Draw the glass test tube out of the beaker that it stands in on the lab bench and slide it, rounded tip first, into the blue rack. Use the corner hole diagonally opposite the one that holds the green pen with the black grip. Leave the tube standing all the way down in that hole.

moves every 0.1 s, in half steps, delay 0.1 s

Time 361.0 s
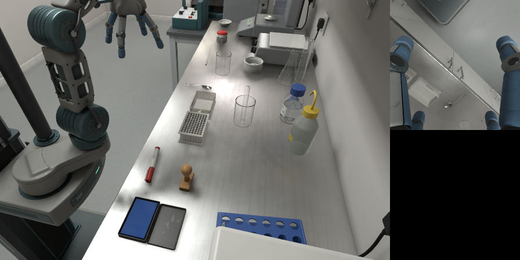C541 R445585461500600500524500597160t500407658i593500658m500593658r407500658e413555407

hold
Ri503500499r497500499
Ri511500495r489500495
Ri518500490r482500490
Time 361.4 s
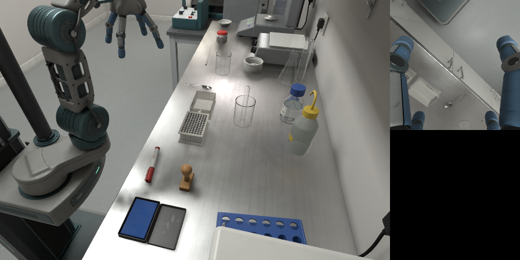C541 R445585461500600500524500597160t500407658i595500657m500593658r405500657e413555407

Ri523500486r477500486
Ri515500490r485500490
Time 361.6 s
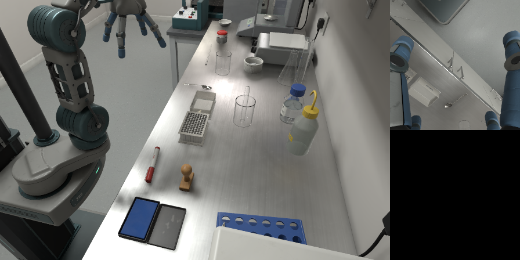C541 R445585461500600500524500597160t500407658i606500652m500593658r394500652e413555407

Ri514500490r486500490
Ri509500492r491500492
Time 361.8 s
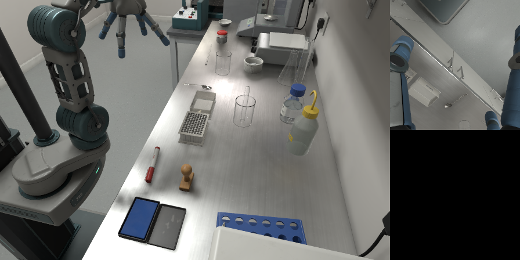C541 R445585461500600500524500597160t500407658i616500645m500593658r384500645e413555407

hold
Rt500501500m500499500
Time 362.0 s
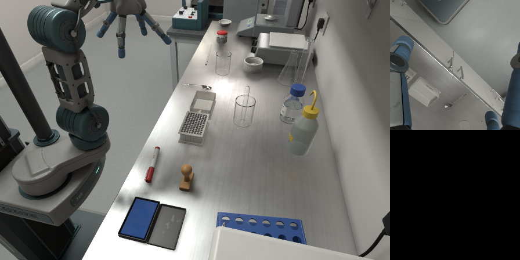C541 R445585461500600500524500597160t500407658i622500640m500593658r378500640e413555407

R505500497503500498500t500512500i501500499m500488500r499500499
R512502492510498494500
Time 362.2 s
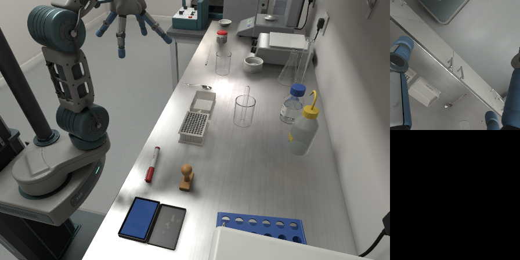C541 R445585461500600500524500597160t500408658i624500638m500592658r376500638e413555407

R525504487516496488500t500511499m500489499
R536506482523494483500t500511499m500490499
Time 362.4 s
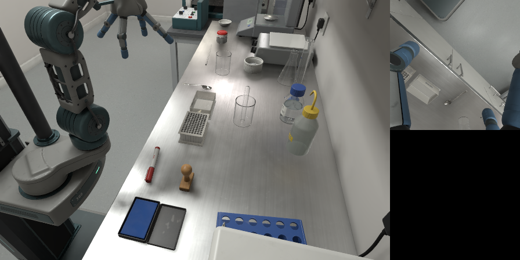C541 R447586460503600505523495597146t500418658i624500638m500583658r376500638e413555404

R541508479528494480500t500511500m500489500
R543508478531494478500t500512500m500488500
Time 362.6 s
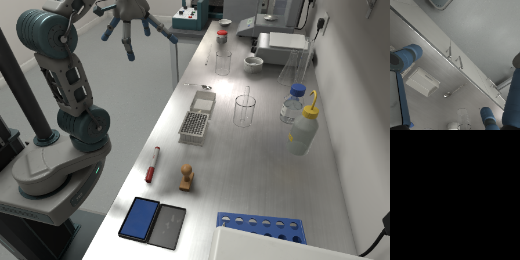C541 R451586459509599513520485597134t500424657i624500638m500577657r376500638e411555398

R543506478532494475500t500513500m500488500
R547508477530494476500t500512500m500488500
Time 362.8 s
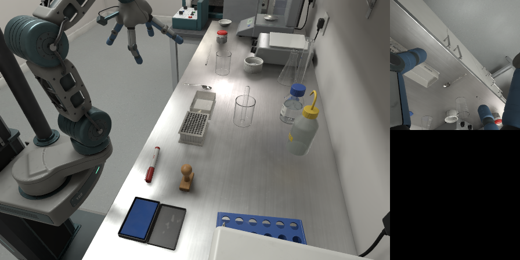C541 R456587457516596525517473595119t500432657i624500638m500570658r376500638e409556390

R550508475525494477500t500512500m500488500
R557508473519492478500t500512500m500488500
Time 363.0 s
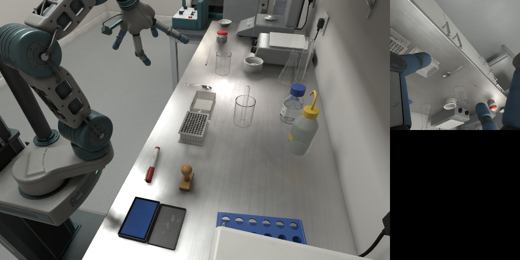C541 R461588455524591534512462592104t500440657i624500638m500563658r376500638e408557380

R559510477510490479500t500512500m500488500
R563510476501490483500t500512500m500488500
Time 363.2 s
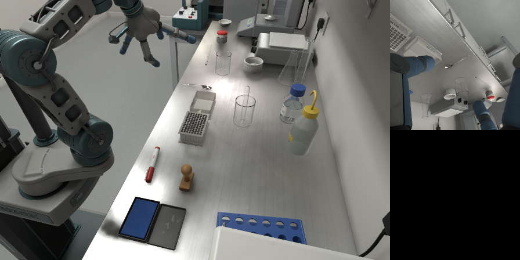C541 R467589453530586541506456590090t500447657i624500638m500556658r376500638e408557373

R568510476493492485500t500512500m500488500
R569510478488492489500t500512500m500488500
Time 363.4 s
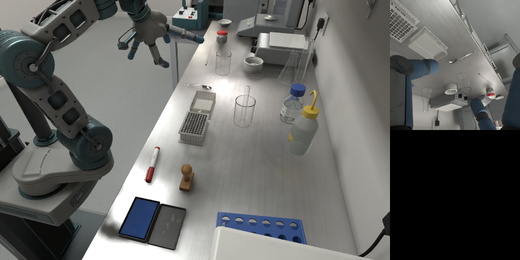C541 R474590450533585541500456590076t500455657i624500638m500549658r376500638e408557371

R567510479486492490500t500505500m500488500
R568510476486492490500t500505500m500494500
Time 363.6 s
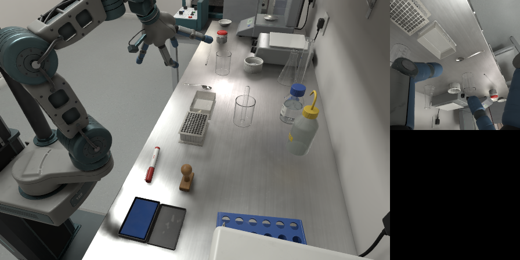C541 R482591448535586538495461592061t500462657i624500638m500542658r376500638e410556373

R568510476486492490500m500494500
R568510476484492489500t500504499i499500501m500496499r501500501
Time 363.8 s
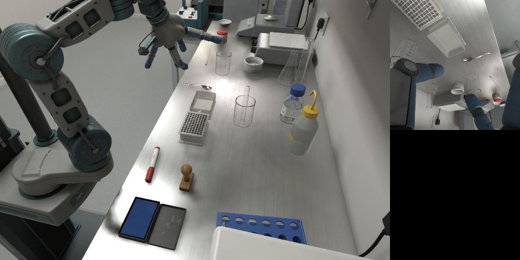C541 R489592446537586535491465593055t500464657i624500638m500538658r376500638e412556376

R567510479484492489500t500507498i496500503m500489497r504500503
R565510480485490491500t500500501i500500499m500499500r500500499
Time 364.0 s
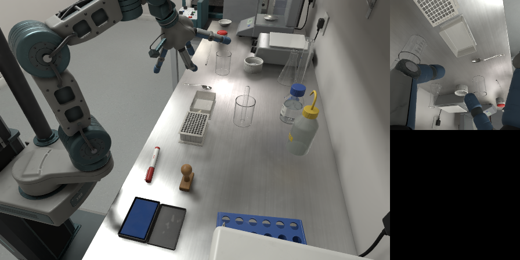C541 R496593443539587531487471595050t500466657i624500638m500535657r376500638e415555379

R568510476486490490500t500498501i501500499r499500499
R569510475485492491500
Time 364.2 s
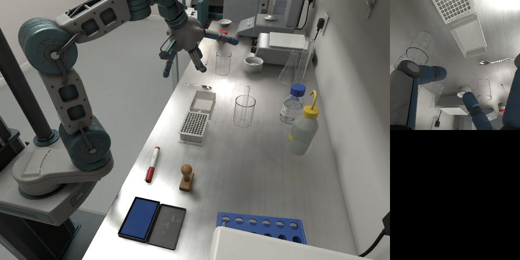C541 R503594441540587528482477596045t500468657i622500639m500532657r378500639e418555382

R567510479485492491500
R565510480485492491500
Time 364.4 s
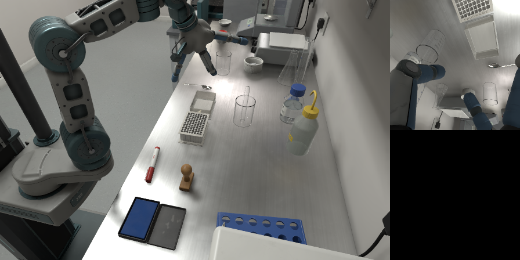C541 R510595438542587525479483596049t500466658i624500638m500534657r376500638e422555384

R569510478485492491500
R566510477485492491500
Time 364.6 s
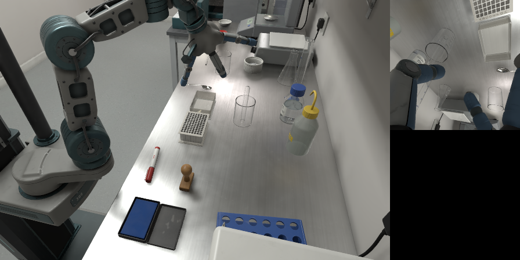C541 R517596436544587522475489596050t500466658i624500638m500534657r376500638e426556387

R559510481486492492500
R547506484488494493500
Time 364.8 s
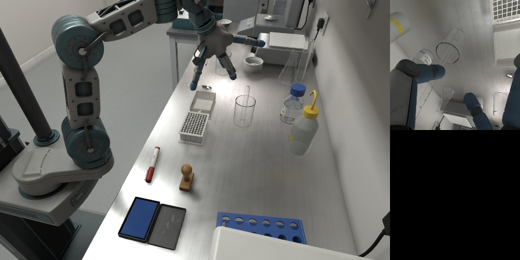C541 R524598434546587518471495596050t500465658i624500638m500534657r376500638e430556390

R530502491492496495500
R511500495
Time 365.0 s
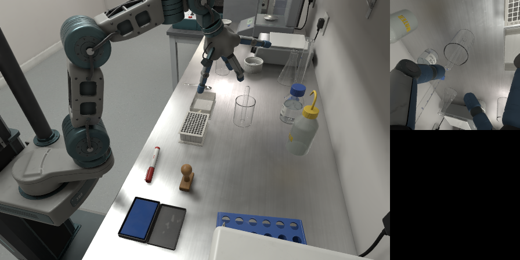C541 R529598432547587516469499595050t500465658i624500638m500534657r376500638e434557392

R502500499
hold
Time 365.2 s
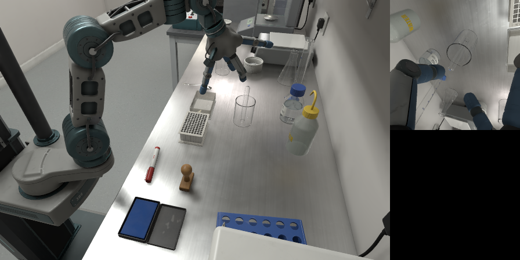C541 R530598432547587516469500595050t500465658i624500638m500534657r376500638e435558393

hold
R506514501t500507500m500493500
R513526501t500512500m500488500
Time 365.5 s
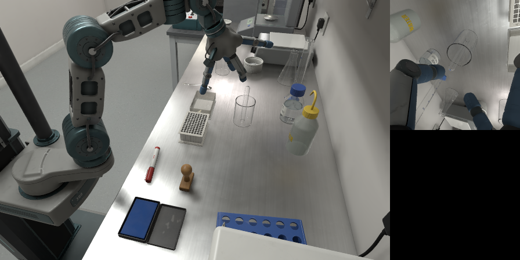C541 R530598432547587516469500595050t500465658i624500638m500534657r376500638e435558393

R520538502t500504500m500497500
R522540500t500504498i497500503m500493498r503500503
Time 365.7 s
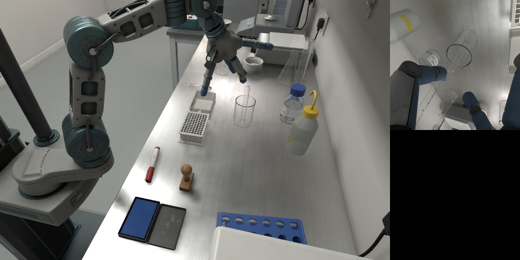C541 R531601432547587516469500595039t500472658i624500638m500529658r376500638e436558393

R522542500t500504500i501500500m500495500r499500500
R520540502t500504499i499500501m500495499r501500501
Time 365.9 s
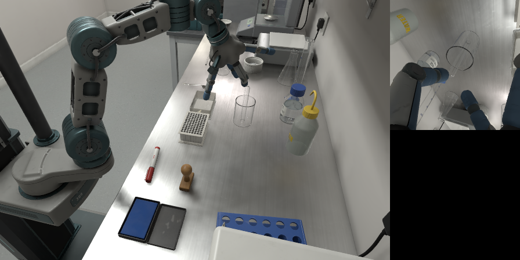C541 R533605432547587516469500595035t500473657i624500638m500527657r376500638e437558393

R518536503499500498500t500504499i497500502m500495498r503500502
R517532504t500499500i501500499m500501500r499500499
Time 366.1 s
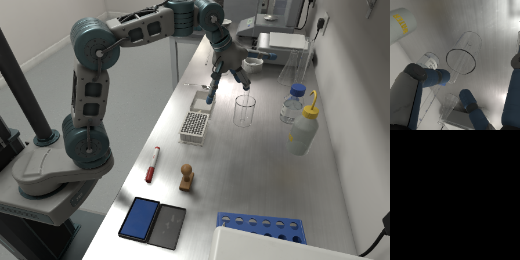C541 R535609433547587516469500595027t500477657i623500639m500523657r376500639e439559393

R515526502t500502500i499500500m500497499r501500500
R514524503i495500504m500496499r505500504
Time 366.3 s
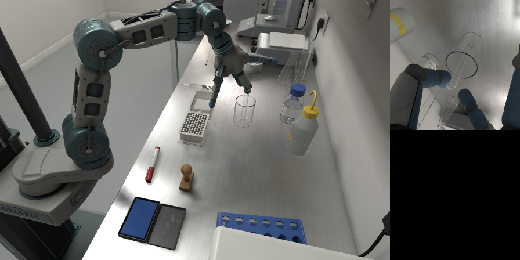C541 R537613433548586515469500595024t500478656i622500640m500521656r378500640e440560394

R513522501t500503499i493500505r507500505
R509520504i494500505r506500505
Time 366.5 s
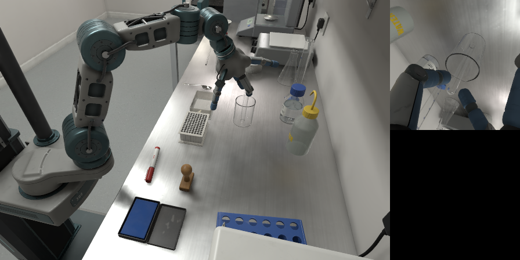C541 R539615433548586515469501595022t500479657i621500640m500520656r379500640e442560394

Rt500499500i505500496m500502501r495500496
Rt500501500i502500499m500499500r498500499
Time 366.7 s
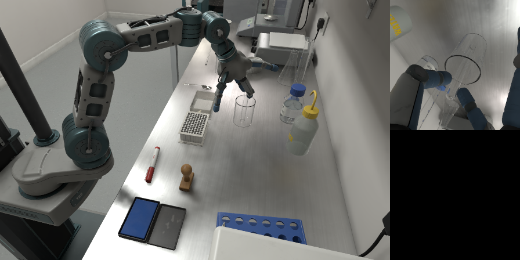C541 R540618434548587515469501595019t500480656i617500644m500518655r383500644e443561395

Ri497500503r503500503
R500500500t500502501i504500496m500499502r496500497
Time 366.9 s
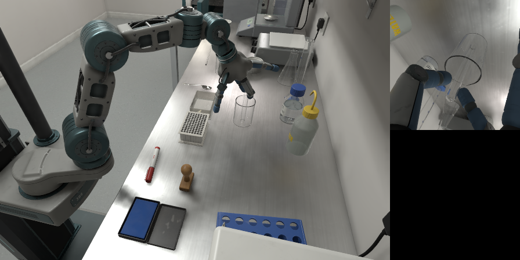C541 R540618434548586515469501595020t500480656i620500641m500519656r380500641e443561395

hold
Rt500502501m500499502
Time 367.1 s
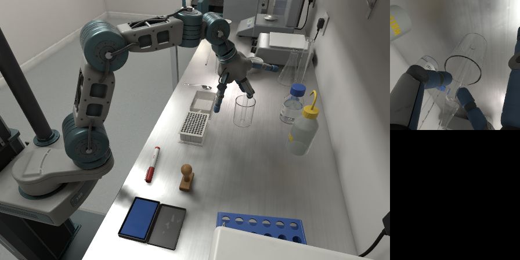C541 R540618434548586515469501595018t500481656i618500643m500518656r382500643e443561395

Rt500504501m500496501
Ri501500499m500495500
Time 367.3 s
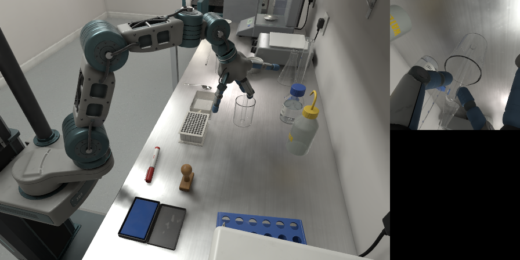C541 R540618434548586515469501595017t500482657i623500639m500518657r377500639e443561395

Rt500505500m500495500
Rt500501499m500498499
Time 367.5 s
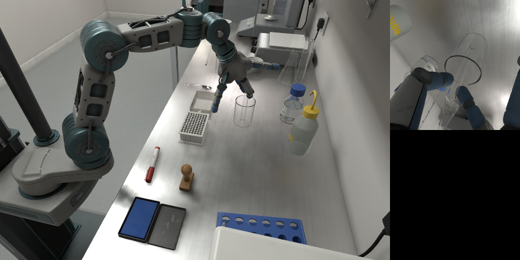C541 R540618434548586515469501595012t500484658i624500638m500515658r377500639e443561395

Rt500504498i499500501m500494497r501500501
Ri497500503m500493496r504500504
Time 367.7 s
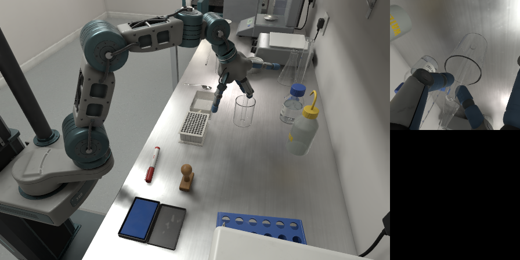C541 R540618434548586515469501595011t500485658i624500638m500515658r376500639e443561395

Rt500505498i496500504m500493496r506500505
Ri494500505r506500505
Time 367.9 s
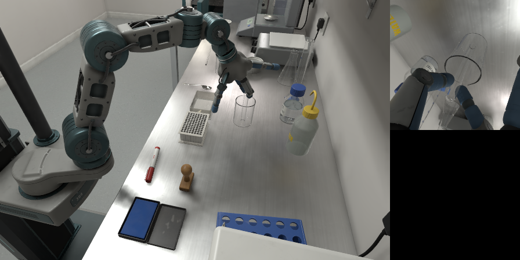C541 R540618434548586515469501595010t500485657i623500639m500514658r378500640e443561395

Ri493500505r505500504
Ri493500505m500493497r506500505
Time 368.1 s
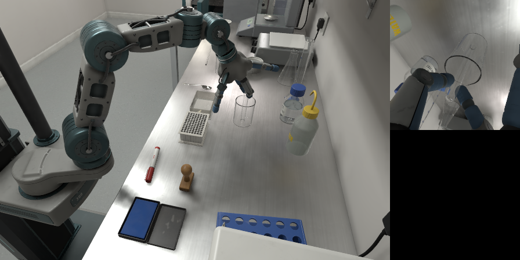C541 R540618434548586515469501595010t500486657i620500641m500514657r382500643e443561395

Ri494500504r506500504
R500490500e503492498
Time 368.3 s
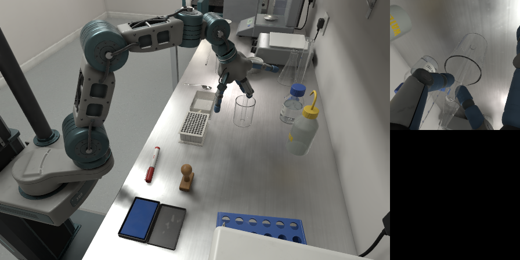C541 R540618434548586515469501595010t500486657i616500645m500514657r384500645e443561395

R500474500i497500503r501500501e503476498
R499458498i497500502r504500502e502462499
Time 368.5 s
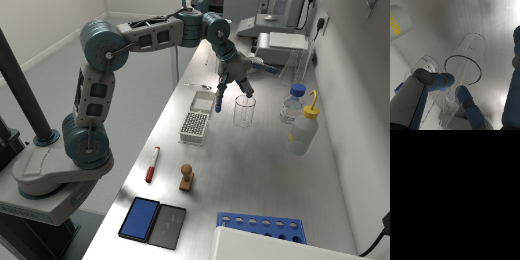C541 R540617434548586515469501595010t500486657i613500646m500514658r388500648e443560395

R499448498i496500503e500458500
R500448500i495500503r502500501e501458502
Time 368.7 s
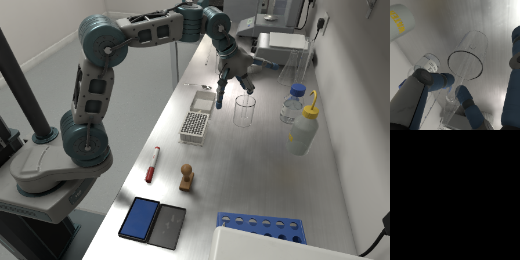C541 R540613434548586515469501595010t500486657i612500648m500514658r388500648e443557395

R500454500r502500501e501458502
R500460500e501458502
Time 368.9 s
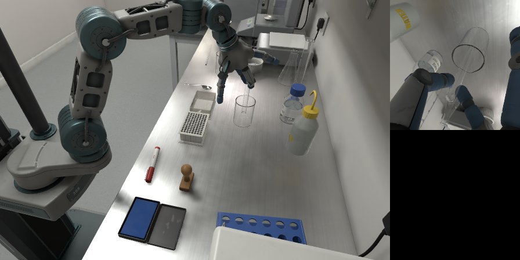C541 R540607434548586515469500595010t500486657i609500649m500514658r392500650e443552395

R500468500e502458499
R500480500e502468499
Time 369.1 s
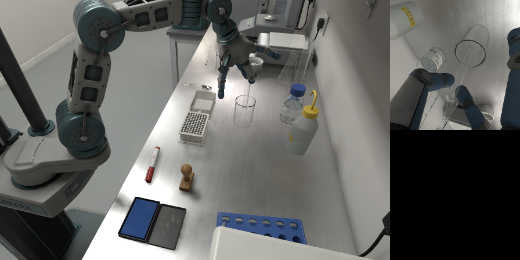C541 R540603434548586515469501595010t500486657i607500650m500514658r392500650e443548395

R501494497
hold
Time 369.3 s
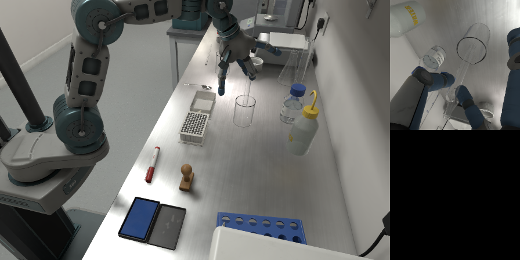C541 R540601434548586515469501595010t500486657i607500651m500514658r393500650e443544395

R500500500
hold
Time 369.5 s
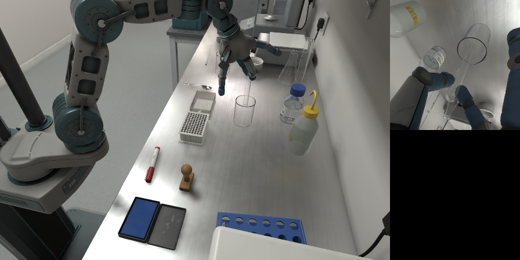C541 R540601434548586515469501595010t500486657i607500651m500514658r393500650e443544394

hold
R500480500
R500460496500502500500t500503498i501500499m500494497r499500500
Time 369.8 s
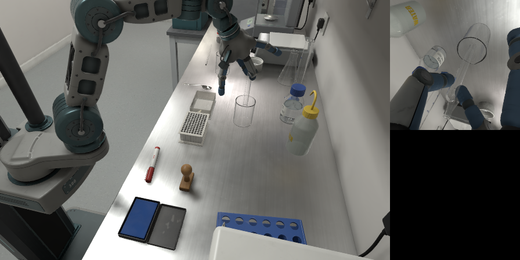C541 R540601434548586515469501595010t500486657i607500651m500514658r393500650e443544394

R502454470501508497500t500503499i503500499m500495498r498500499
R506464442500516493500t500502499i504500498r497500498
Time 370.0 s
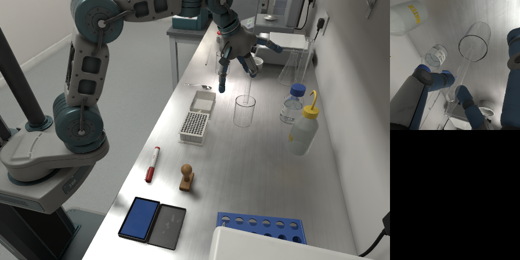C541 R540597433548586515469500595010t500486657i607500651m500514658r392500650e443544395

R508484412500524488500i504500498r497500498
R508500398499530487500i503500498r496500497
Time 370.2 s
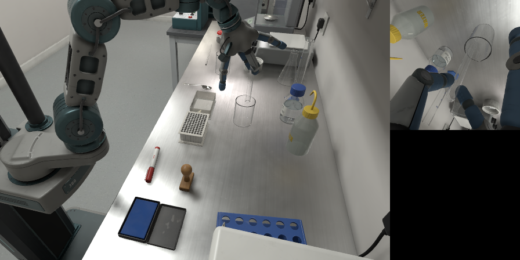C541 R541593428551585513474501597010t500485657i610500649m500514658r391500650e441543393

R510516392499532487500i503500498
R511528394498530485500i503500498m500496498r497500498
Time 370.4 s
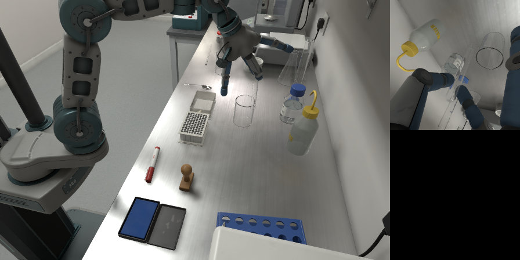C541 R542593417556583507485502599010t500485657i612500648m500514658r389500648e438541389

R508542398498528485500i503500498
R509550402500528486500i503500497r498500499
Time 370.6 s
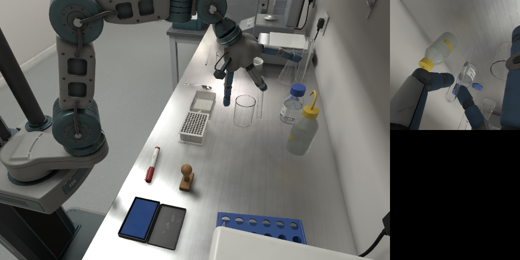C541 R543595406560580500496503600010t500485657i613500647m500514658r387500647e435540386

R509560409500526486500i504500496
R506568413500524486500i503500498r499500499
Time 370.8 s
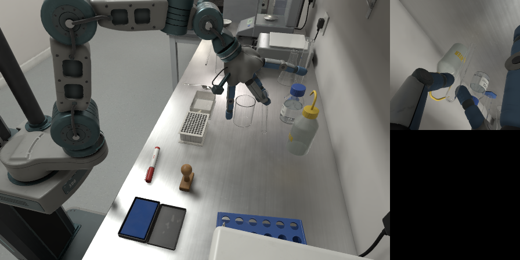C541 R545600396564576494506503600010t500485657i615500646m500514658r386500646e434540383

R497570421500522486500i499500500
R488568432501518487500
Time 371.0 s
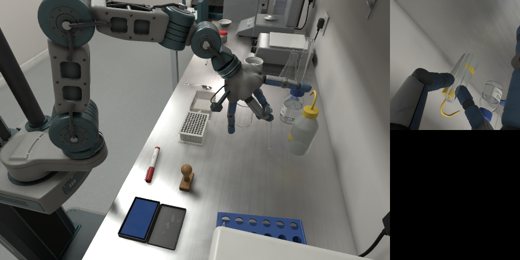C541 R546607386567573489515502599010t500485657i617500644m500514658r385500646e434540381

R466556462501512490500
R447542491
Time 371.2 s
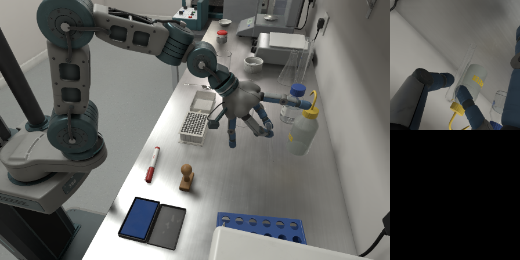C541 R545615379570570484521501598010t500485657i616500645m500514658r385500645e435540380

R438532511501502502500
R440528514501502509500
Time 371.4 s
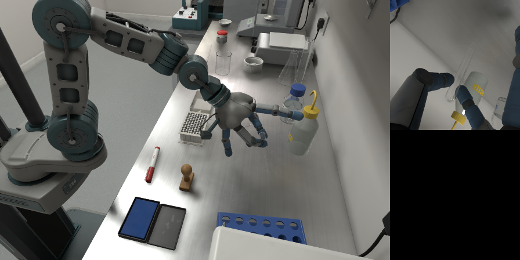C541 R540619377571568483524500597010t500485657i615500645m500514658r385500645e432539379

R454530513504500521500
R467530511508500531500
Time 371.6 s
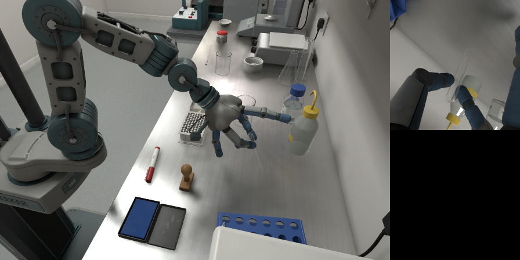C541 R533622378570569483524500597010t500485657i615500645m500514658r385500645e428539380

R474528507509500537500
R474528507510500539500
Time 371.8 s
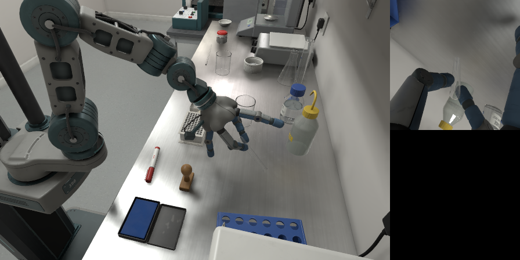C541 R529625380563576484524500597010t500485657i615500645m500514658r385500645e428539379

R477528505511500540500
R480530506511500540500
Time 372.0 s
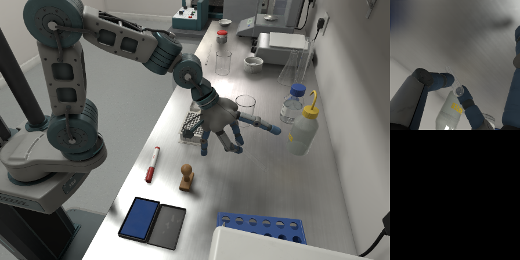C541 R526628380551585487524500597010t500485657i615500645m500514658r385500645e430539379

R486532504510500539500
R491534501510500539500
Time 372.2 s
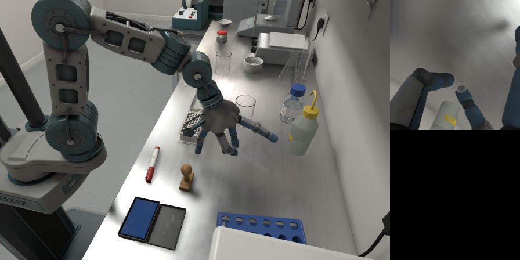C541 R524632381539592490525500597010t500485657i615500645m500514658r385500645e435540378

R493536500510500539500
R494536502509498537500
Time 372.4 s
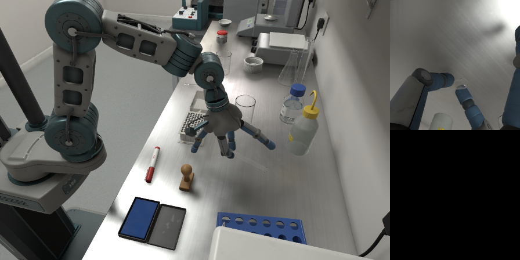C541 R522635381525596493525500597010t500485657i615500645m500514658r385500645e441542378

R496534500509498532500
R496532500508500523500
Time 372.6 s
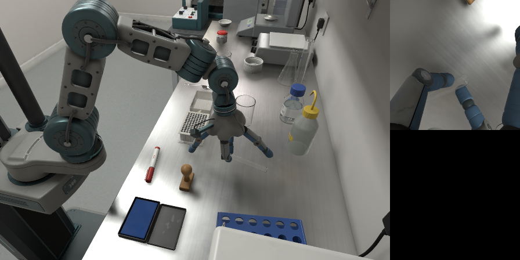C541 R521639382512599497524500597010t500485657i615500645m500514658r385500645e448545378

R497532499504502514500
R498528501
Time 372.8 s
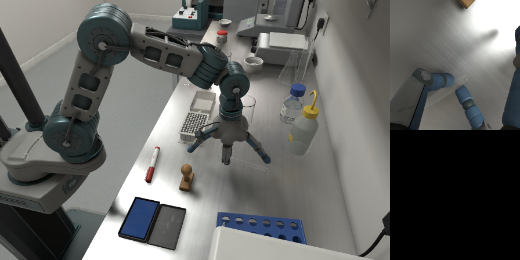C541 R520643382502600499524500597010t500485657i615500645m500514658r385500645e453548377

R499516503
hold
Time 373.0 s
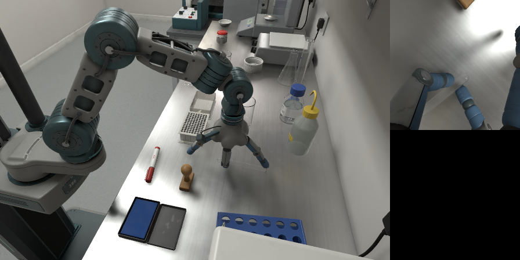C541 R520646382500600500525500597010t500485657i615500645m500514658r385500645e455549377

hold
R500502500t500501500m500498499
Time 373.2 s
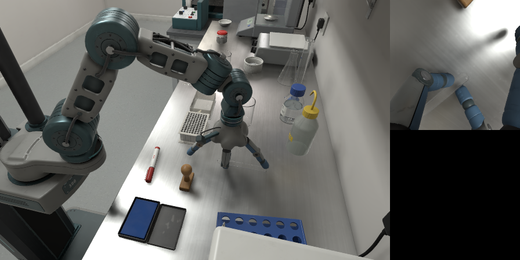C541 R520646382500600500525500597010t500485657i615500645m500514658r384500645e455549377

Rt500499500m500499500
Rt500498500m500502500
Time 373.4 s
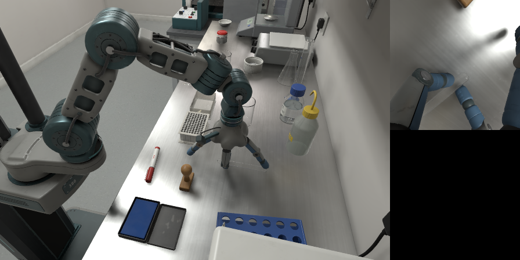C541 R520647382500600500525500597010t500485658i615500645m500514658r384500645e455549377

Rt500496500m500504500
Rt500490500i503500498m500512500r498500498
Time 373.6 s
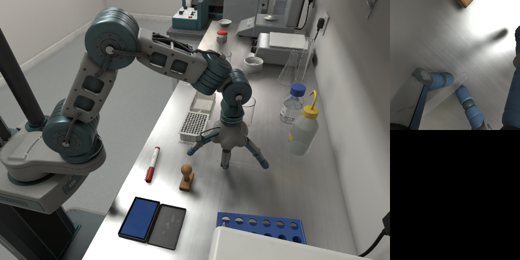C541 R520647382501600500525500597012t500484658i615500645m500515658r384500645e455549377

Ri505500496m500510500r494500495
Rt500494500i507500495r492500493
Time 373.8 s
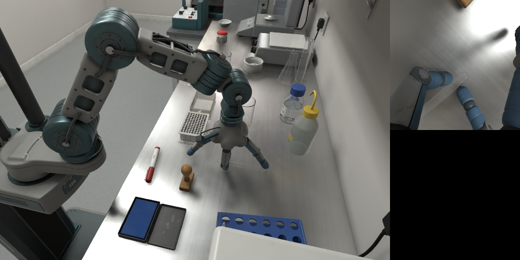C541 R520647382501600500525500597020t500480658i615500645m500519658r384500645e455549377

Ri506500495r494500496
Ri505500497
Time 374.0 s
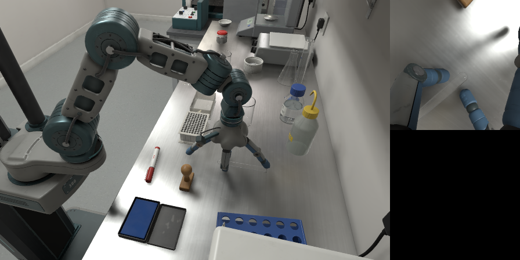C541 R520647382500600500525500597031t500475658i619500642m500525658r380500641e455549377

Rr499500499
R510498496
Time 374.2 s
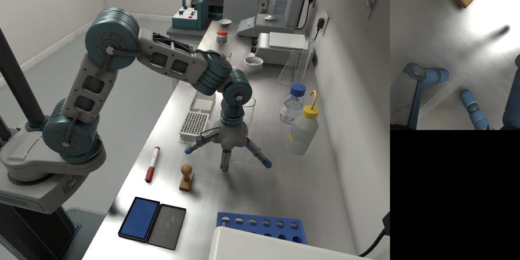C541 R520647382500600500525500597032t500474658i622500639m500525658r377500639e455549377

R525494494
R542492488
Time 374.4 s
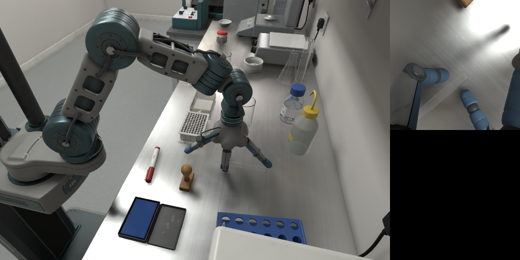C541 R521647382500600500524500597032t500474658i624500638m500526658r376500638e456550377

R554496485
R563500484
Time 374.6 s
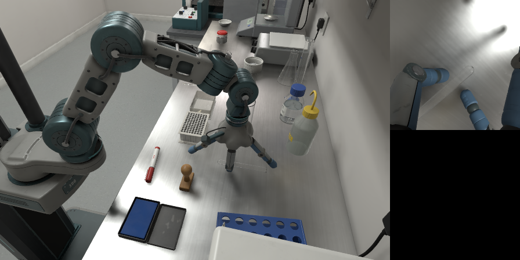C541 R525646381500600500524500597033t500474658i624500638m500526658r376500638e459552377

R568500483
R565500483
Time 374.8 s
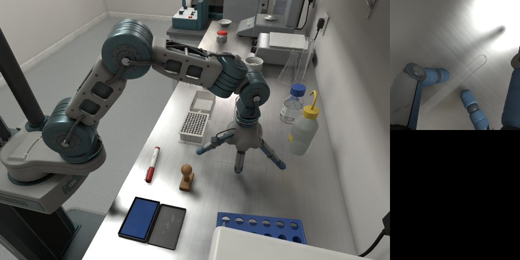C541 R531646379500600500525500597033t500474658i624500638m500526658r376500638e464556376

R560502483
R549506488
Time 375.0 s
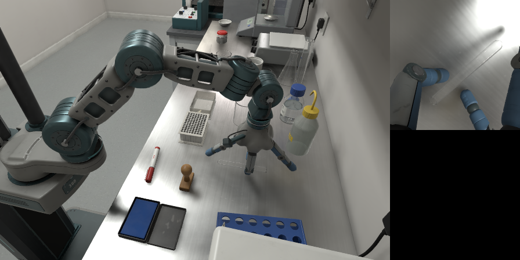C541 R538645377499600500524500597033t500474658i624500638m500526658r376500638e469561376

R529512493
R512512497
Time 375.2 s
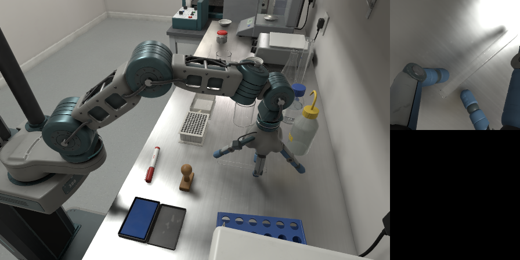C541 R543646376499600500525500597033t500474658i624500638m500526658r376500638e473566375

R503508498
hold
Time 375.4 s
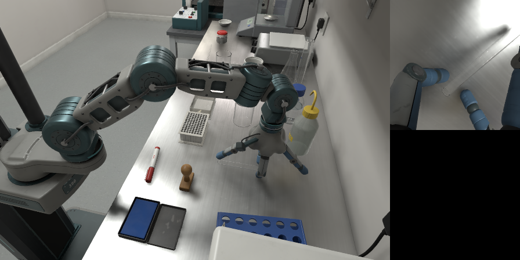C541 R545647376500600500524500597032t500474658i624500638m500525657r376500638e474568375

hold
hold
R500504500
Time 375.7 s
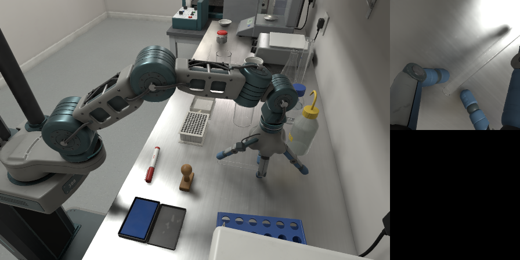C541 R545647376500600500524500597031t500475657i624500638m500525657r376500638e474568375

R502500499t500505500m500496500
hold
R500500500t500505500m500495500
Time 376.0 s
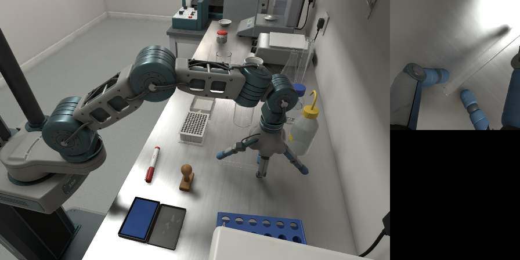C541 R545647376500600500525500597030t500475657i624500638m500525657r376500638e474568375

Rt500505500m500495500
Rt500505500m500495500
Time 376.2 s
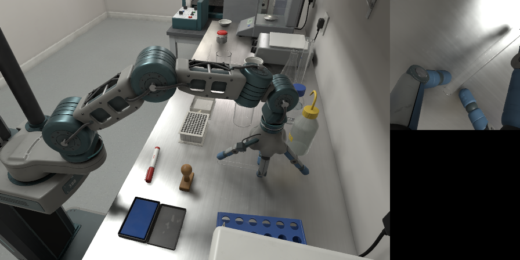C541 R545647375500600500525500597023t500479657i624500638m500522657r376500638e474568375

Rt500505500m500495500
Rt500505500m500495500
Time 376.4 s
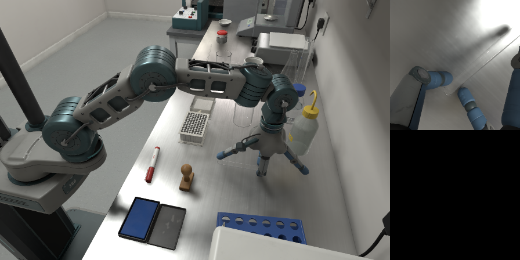C541 R545647375500600500525500597017t500482657i624500638m500519657r376500638e474568375

Rt500501500m500499500
Rm500499499
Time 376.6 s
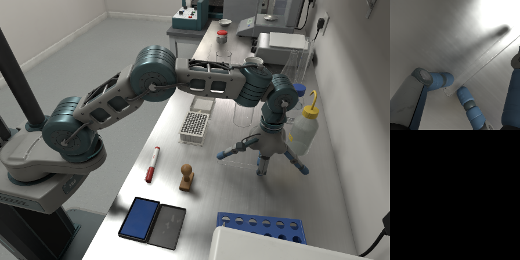C541 R545647376500600500525500597014t500484658i624500638m500517658r376500638e474568375

Rt500500499i499500501r501500501
hold
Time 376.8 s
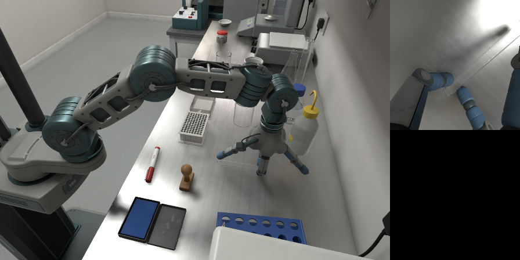C541 R545647376500600500525500597014t500484658i624500638m500517658r376500638e474568375

Rr502500501
hold
Ri499500501r502500501
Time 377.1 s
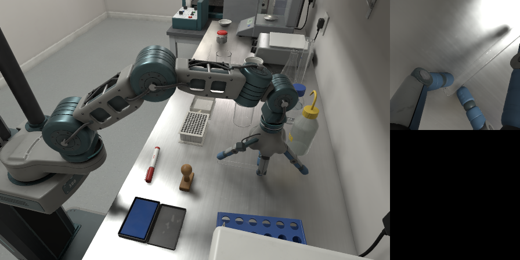C541 R545647376500600500525500597014t500484657i623500639m500517657r377500639e474568375

R498492501
R497476502
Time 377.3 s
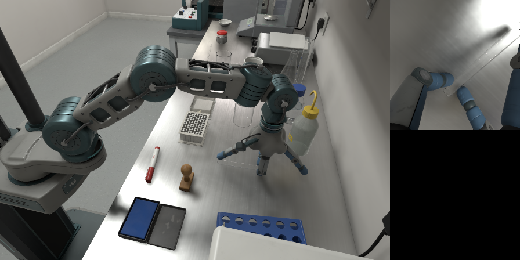C541 R545647376500600500525500597014t500484657i623500639m500517657r379500640e474568375

R492458503
R488444503
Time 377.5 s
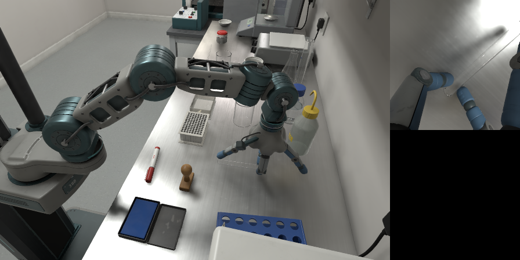C541 R545645376500600500525500597014t500484657i622500640m500517657r379500640e473567375

R480442506
R475442506
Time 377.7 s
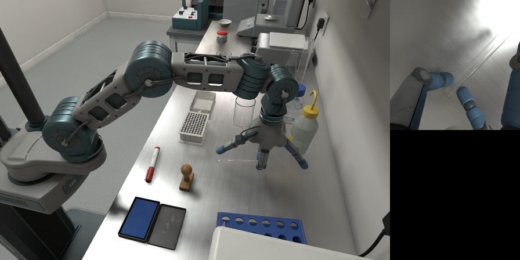C541 R543639376500600500525500597014t500484657i622500640m500517657r379500640e472565375

R469446508
R465450508
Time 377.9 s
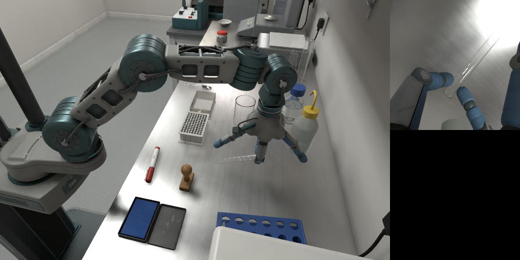C541 R541633377501600500525500597014t500484657i622500640m500517657r379500640e469561376

R465458508
R471466507
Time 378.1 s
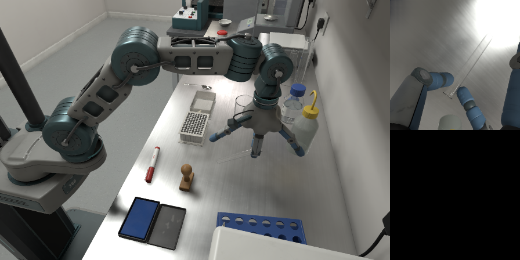C541 R537628378501600500525500597014t500484657i622500640m500517657r379500640e465557376

R480478506
hold
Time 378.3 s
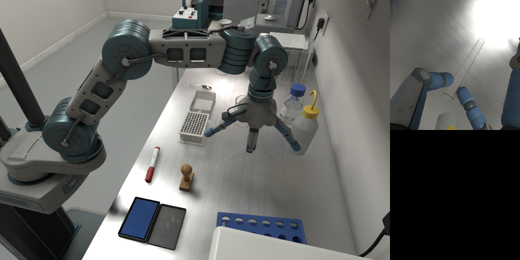C541 R534624378501600500525500597014t500484657i622500640m500517657r379500640e462554376

R498498501501500502500
hold
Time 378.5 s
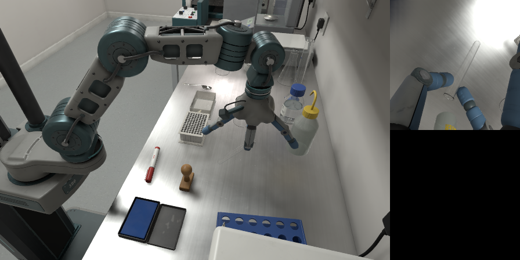C541 R533623379500600500525500597014t500484657i622500640m500517657r379500640e461553376

hold
Rt500502499m500497499
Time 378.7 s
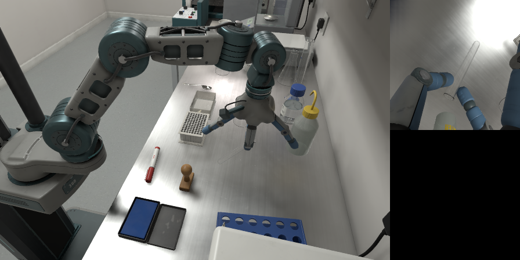C541 R533623379500600500525500597014t500484657i622500640m500517657r379500640e461553376

R499498498t500504498i498500502m500495497r501500501
R495486489497502495500i496500504m500494497r502500502
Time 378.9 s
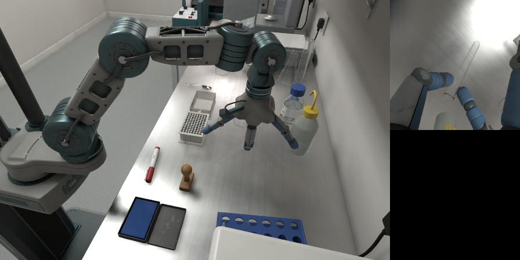C541 R533623379500600500525500597014t500484657i622500640m500517657r379500640e461553376

R491468475495506489500i495500504r503500503
R483446459491510482500i495500504r505500504
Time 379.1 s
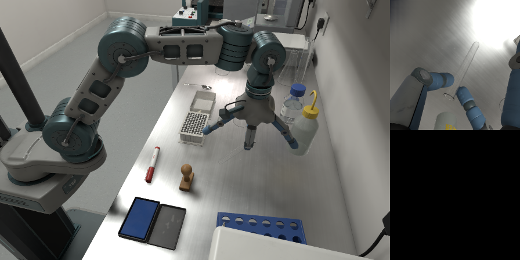C541 R533622378501600499525500597013t500485657i620500642m500516657r380500641e460553376

R479432445489514476500r506500505
R476422440487514473500i495500503r507500505
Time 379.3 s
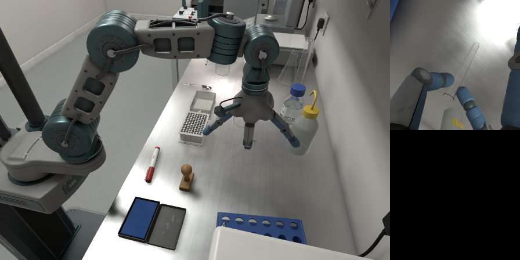C541 R532617374507600497528501596013t500485657i617500644m500516657r382500643e455549375

R475420435486516471500i495500503r506500504
R473428427489514471500i495500503r507500505
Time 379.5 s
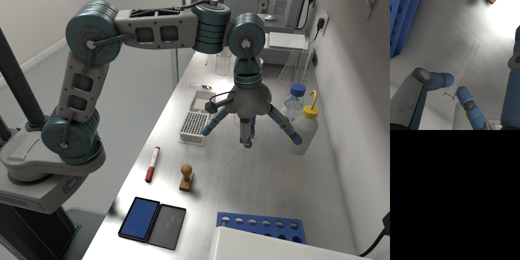C541 R530609367517598492533502594013t500485657i615500646m500516657r386500646e447544374

R472440418491514475500i494500504
R470456412492512479500
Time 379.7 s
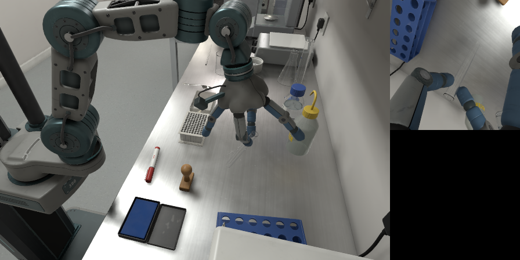C541 R527601360527595487539501592013t500485657i611500648m500516657r390500649e439541373

R474472417493508485500
R480486435496504490500
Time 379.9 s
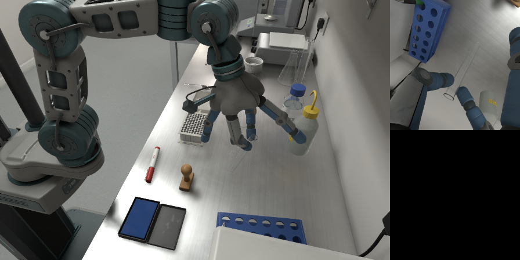C541 R524596351534593483543500590013t500485657i608500650m500516657r392500651e432539370

R487496454
R495500477499502498500
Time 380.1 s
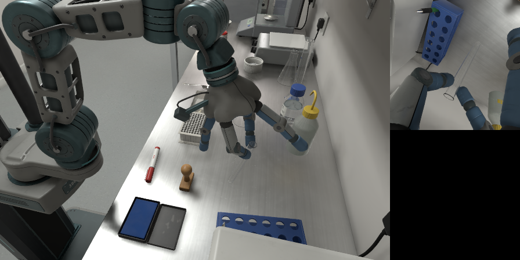C541 R522594343537591482544500590013t500485657i607500651m500516657r393500651e428539368

R498500494
hold
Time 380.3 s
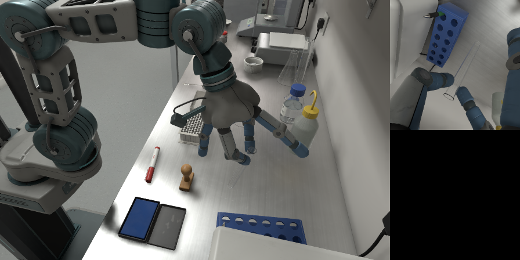C541 R522594340538591481545500589013t500485657i607500651m500516657r393500651e427539366

hold
hold
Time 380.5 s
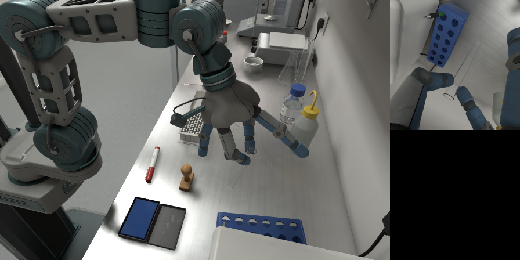C541 R522594340538591481545500589013t500485657i607500651m500516657r393500651e427539367

R514502491498506497500
R529502482493512493500
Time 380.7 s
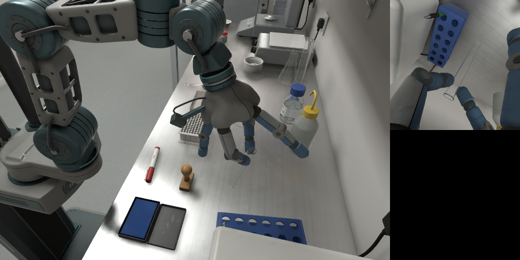C541 R522594340538590481545500589013t500485657i607500651m500516657r393500651e427539367

R547502470488518489500
R560502464486524485500
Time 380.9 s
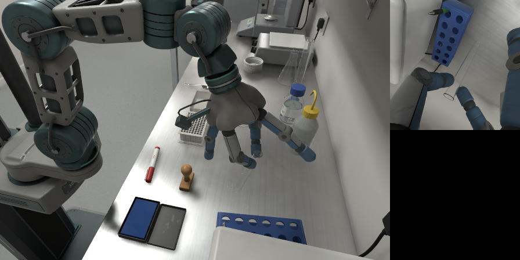C541 R526594337540589476550501587013t500485657i607500651m500516657r393500651e429539367

R568504457485528481500
R571504455484528479500
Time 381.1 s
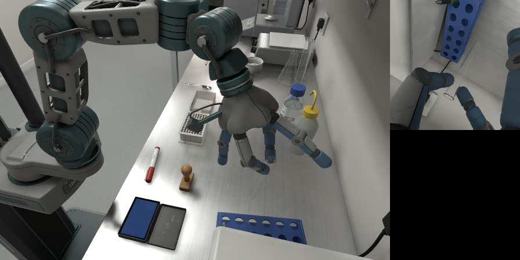C541 R532594333542585468558502582013t500485657i607500651m500516657r393500651e435540368

R566504455484526479500
R559504462485522481500
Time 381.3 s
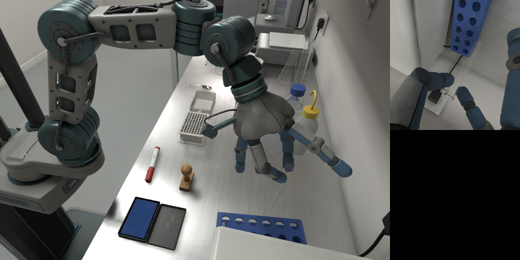C541 R540595328544580460566502576013t500485657i607500651m500516657r393500651e441542369

R542510473490514488500
R525518484497508495500
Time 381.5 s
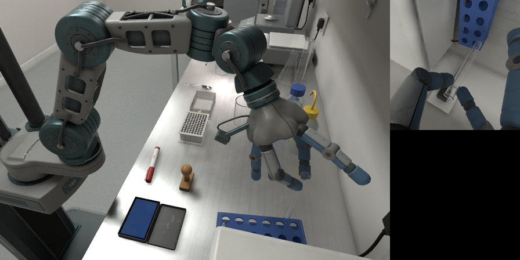C541 R545595325546576453571501571013t500485657i607500651m500516657r393500651e447544370

R512522490
R507524493503502501500
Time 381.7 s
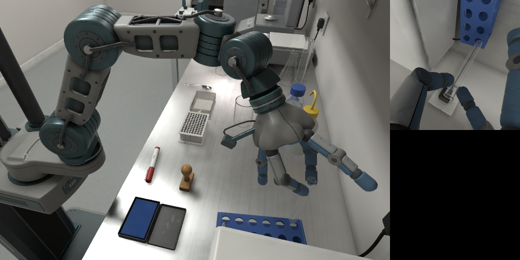C541 R548598323545575452572501569013t500485657i607500651m500516657r393500651e450546370

R506528494505500504500
R507532493506500506500
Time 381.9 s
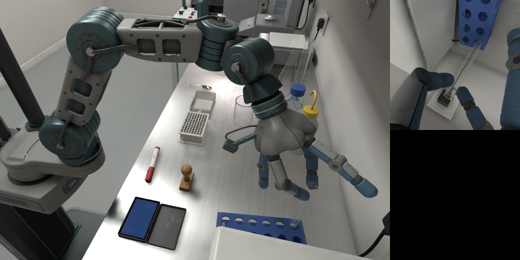C541 R548600323545576453573500569013t500485657i607500651m500516657r393500651e451547370

R506538491506500506500
R506544494505500504500
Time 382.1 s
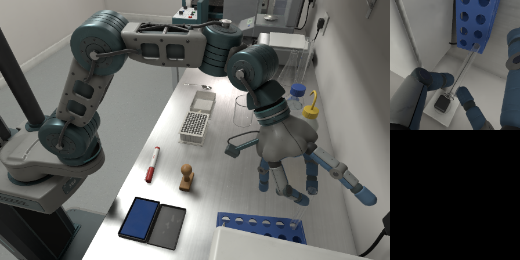C541 R549604322543578454573500569013t500485657i607500651m500516657r393500651e453548369

R502546496
R500544500
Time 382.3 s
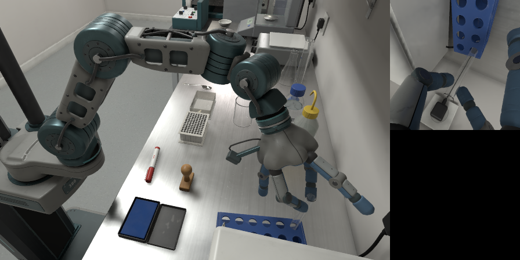C541 R549609321542579455573500568013t500485657i607500651m500516657r393500651e455549368

R498534501
R500524500
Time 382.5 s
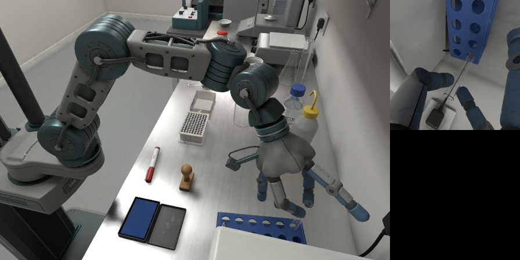C541 R549613321541579455573500569013t500485657i607500651m500516657r393500651e455549367

R500518500
R500514500
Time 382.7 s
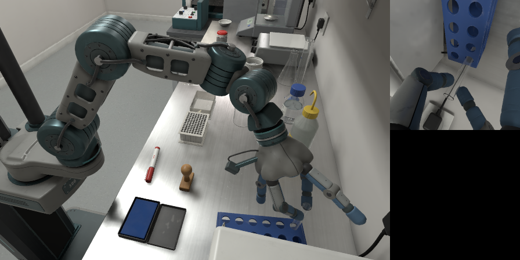C541 R549615321542579455573500568013t500485657i607500651m500516657r393500651e455550367

hold
R498504501
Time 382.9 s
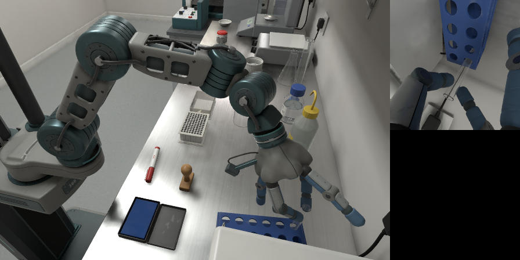C541 R549616321542579455573500569012t500485657i607500651m500516657r393500651e455550367

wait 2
Rm500497499
Rt500501500m500499500
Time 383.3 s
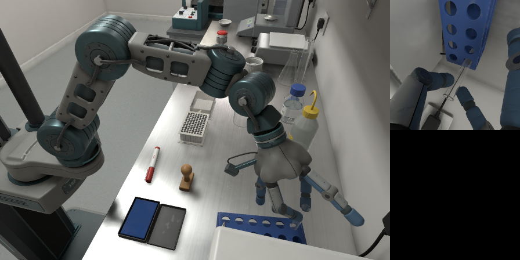C541 R549617321542579455573500569013t500485657i607500651m500517657r393500651e455550367

Rt500499500m500501500
Rt500497500m500503500
Rt500495500m500505500
Rt500492500i508500494m500507500r492500494
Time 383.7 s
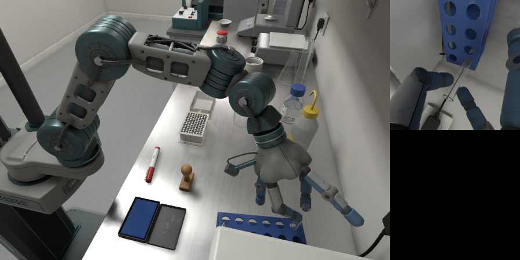C541 R549617321542579455573500569015t500484657i607500651m500518657r393500651e455550367

Ri513500491m500505500r488500491
Ri512500491r487500490
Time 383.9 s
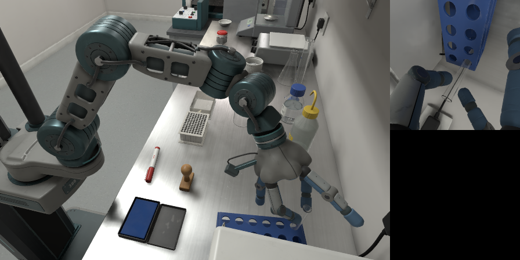C541 R549617321542579455573500569023t500480657i608500650m500521657r392500650e455550367

R500496500t500494500i509500493m500506500r490500492
R493484507t500490500i506500495m500511500
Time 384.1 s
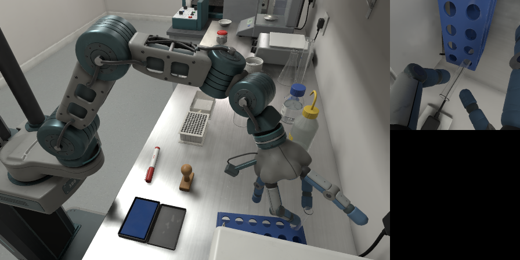C541 R549617321542579455573500569029t500476657i617500644m500524657r383500644e455550367

R485468517i504500496r496500497
R475452528i503500498
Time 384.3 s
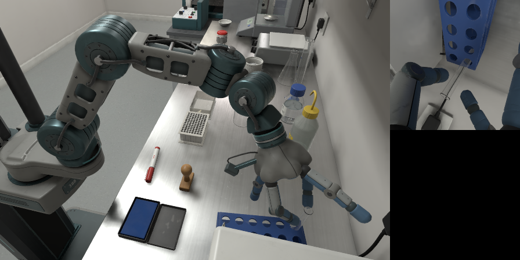C541 R549616322542579455573500569038t500471657i621500641m500528657r378500640e455549367

R471440533
R469432534
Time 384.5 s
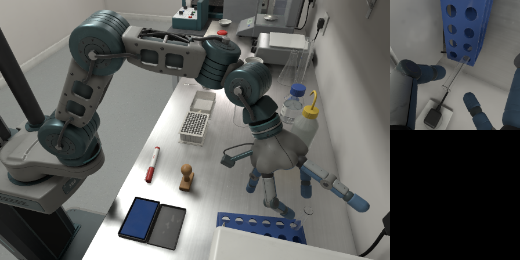C541 R546611324542579456573500569048t500467657i623500639m500534657r376500639e452547369

R469428534
R473440529
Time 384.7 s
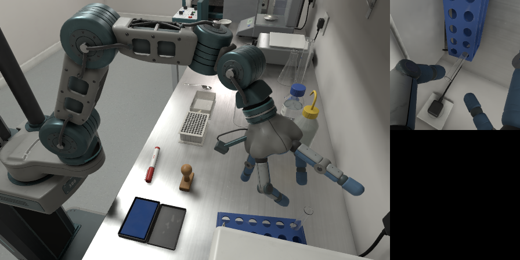C541 R543604328542579456573500569049t500466657i624500638m500534657r376500638e448545371

R480458520
R492480510
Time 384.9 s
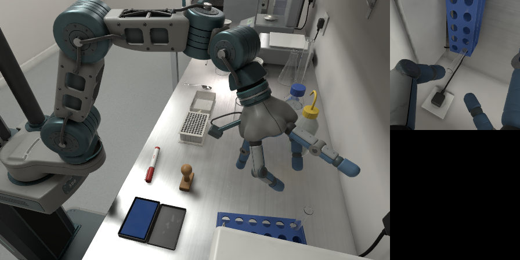C541 R540597331542579456573500569050t500466657i624500638m500535657r376500638e445543373

hold
R500500500
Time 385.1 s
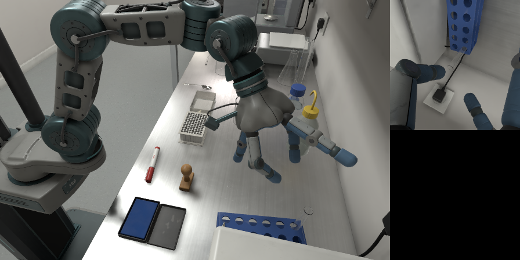C541 R539594333542579456573500569050t500466657i624500638m500535657r376500638e444543374

hold
hold
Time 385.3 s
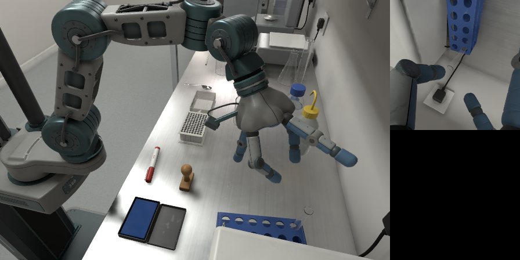C541 R539595332542579456573500569050t500466657i624500638m500535657r376500638e444543374

hold
hold
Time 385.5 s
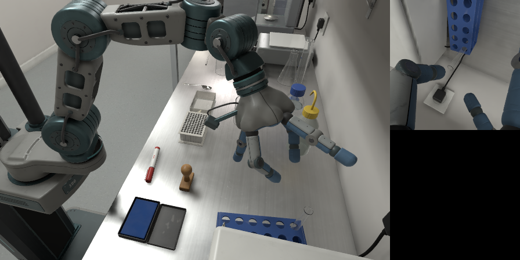C541 R539594333542579455573500569050t500466657i624500638m500535657r376500638e444543374

hold
hold
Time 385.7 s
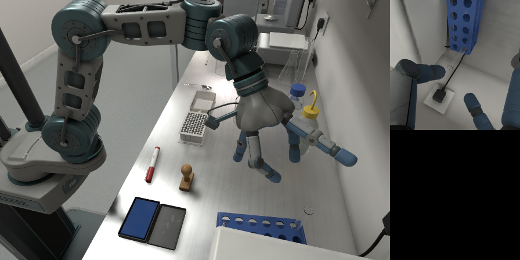C541 R539595333542579455573500569050t500466657i624500638m500535657r376500638e444543374

hold
hold
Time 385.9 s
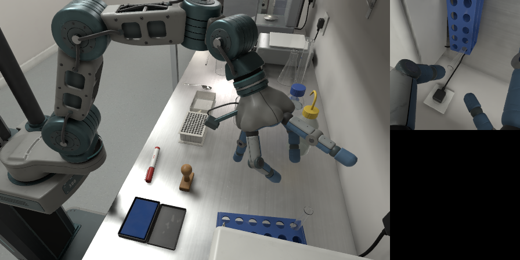C541 R539594333542579455573500569050t500466657i624500638m500535657r376500638e444543374

hold
hold
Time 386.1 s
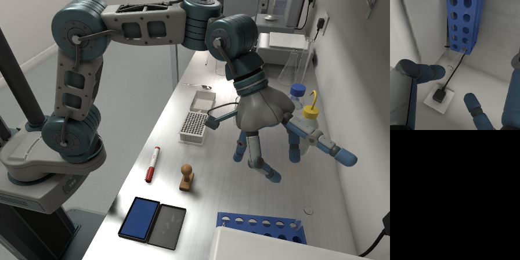C541 R539595333542579455573500569050t500466657i624500638m500535657r376500638e444543374

done
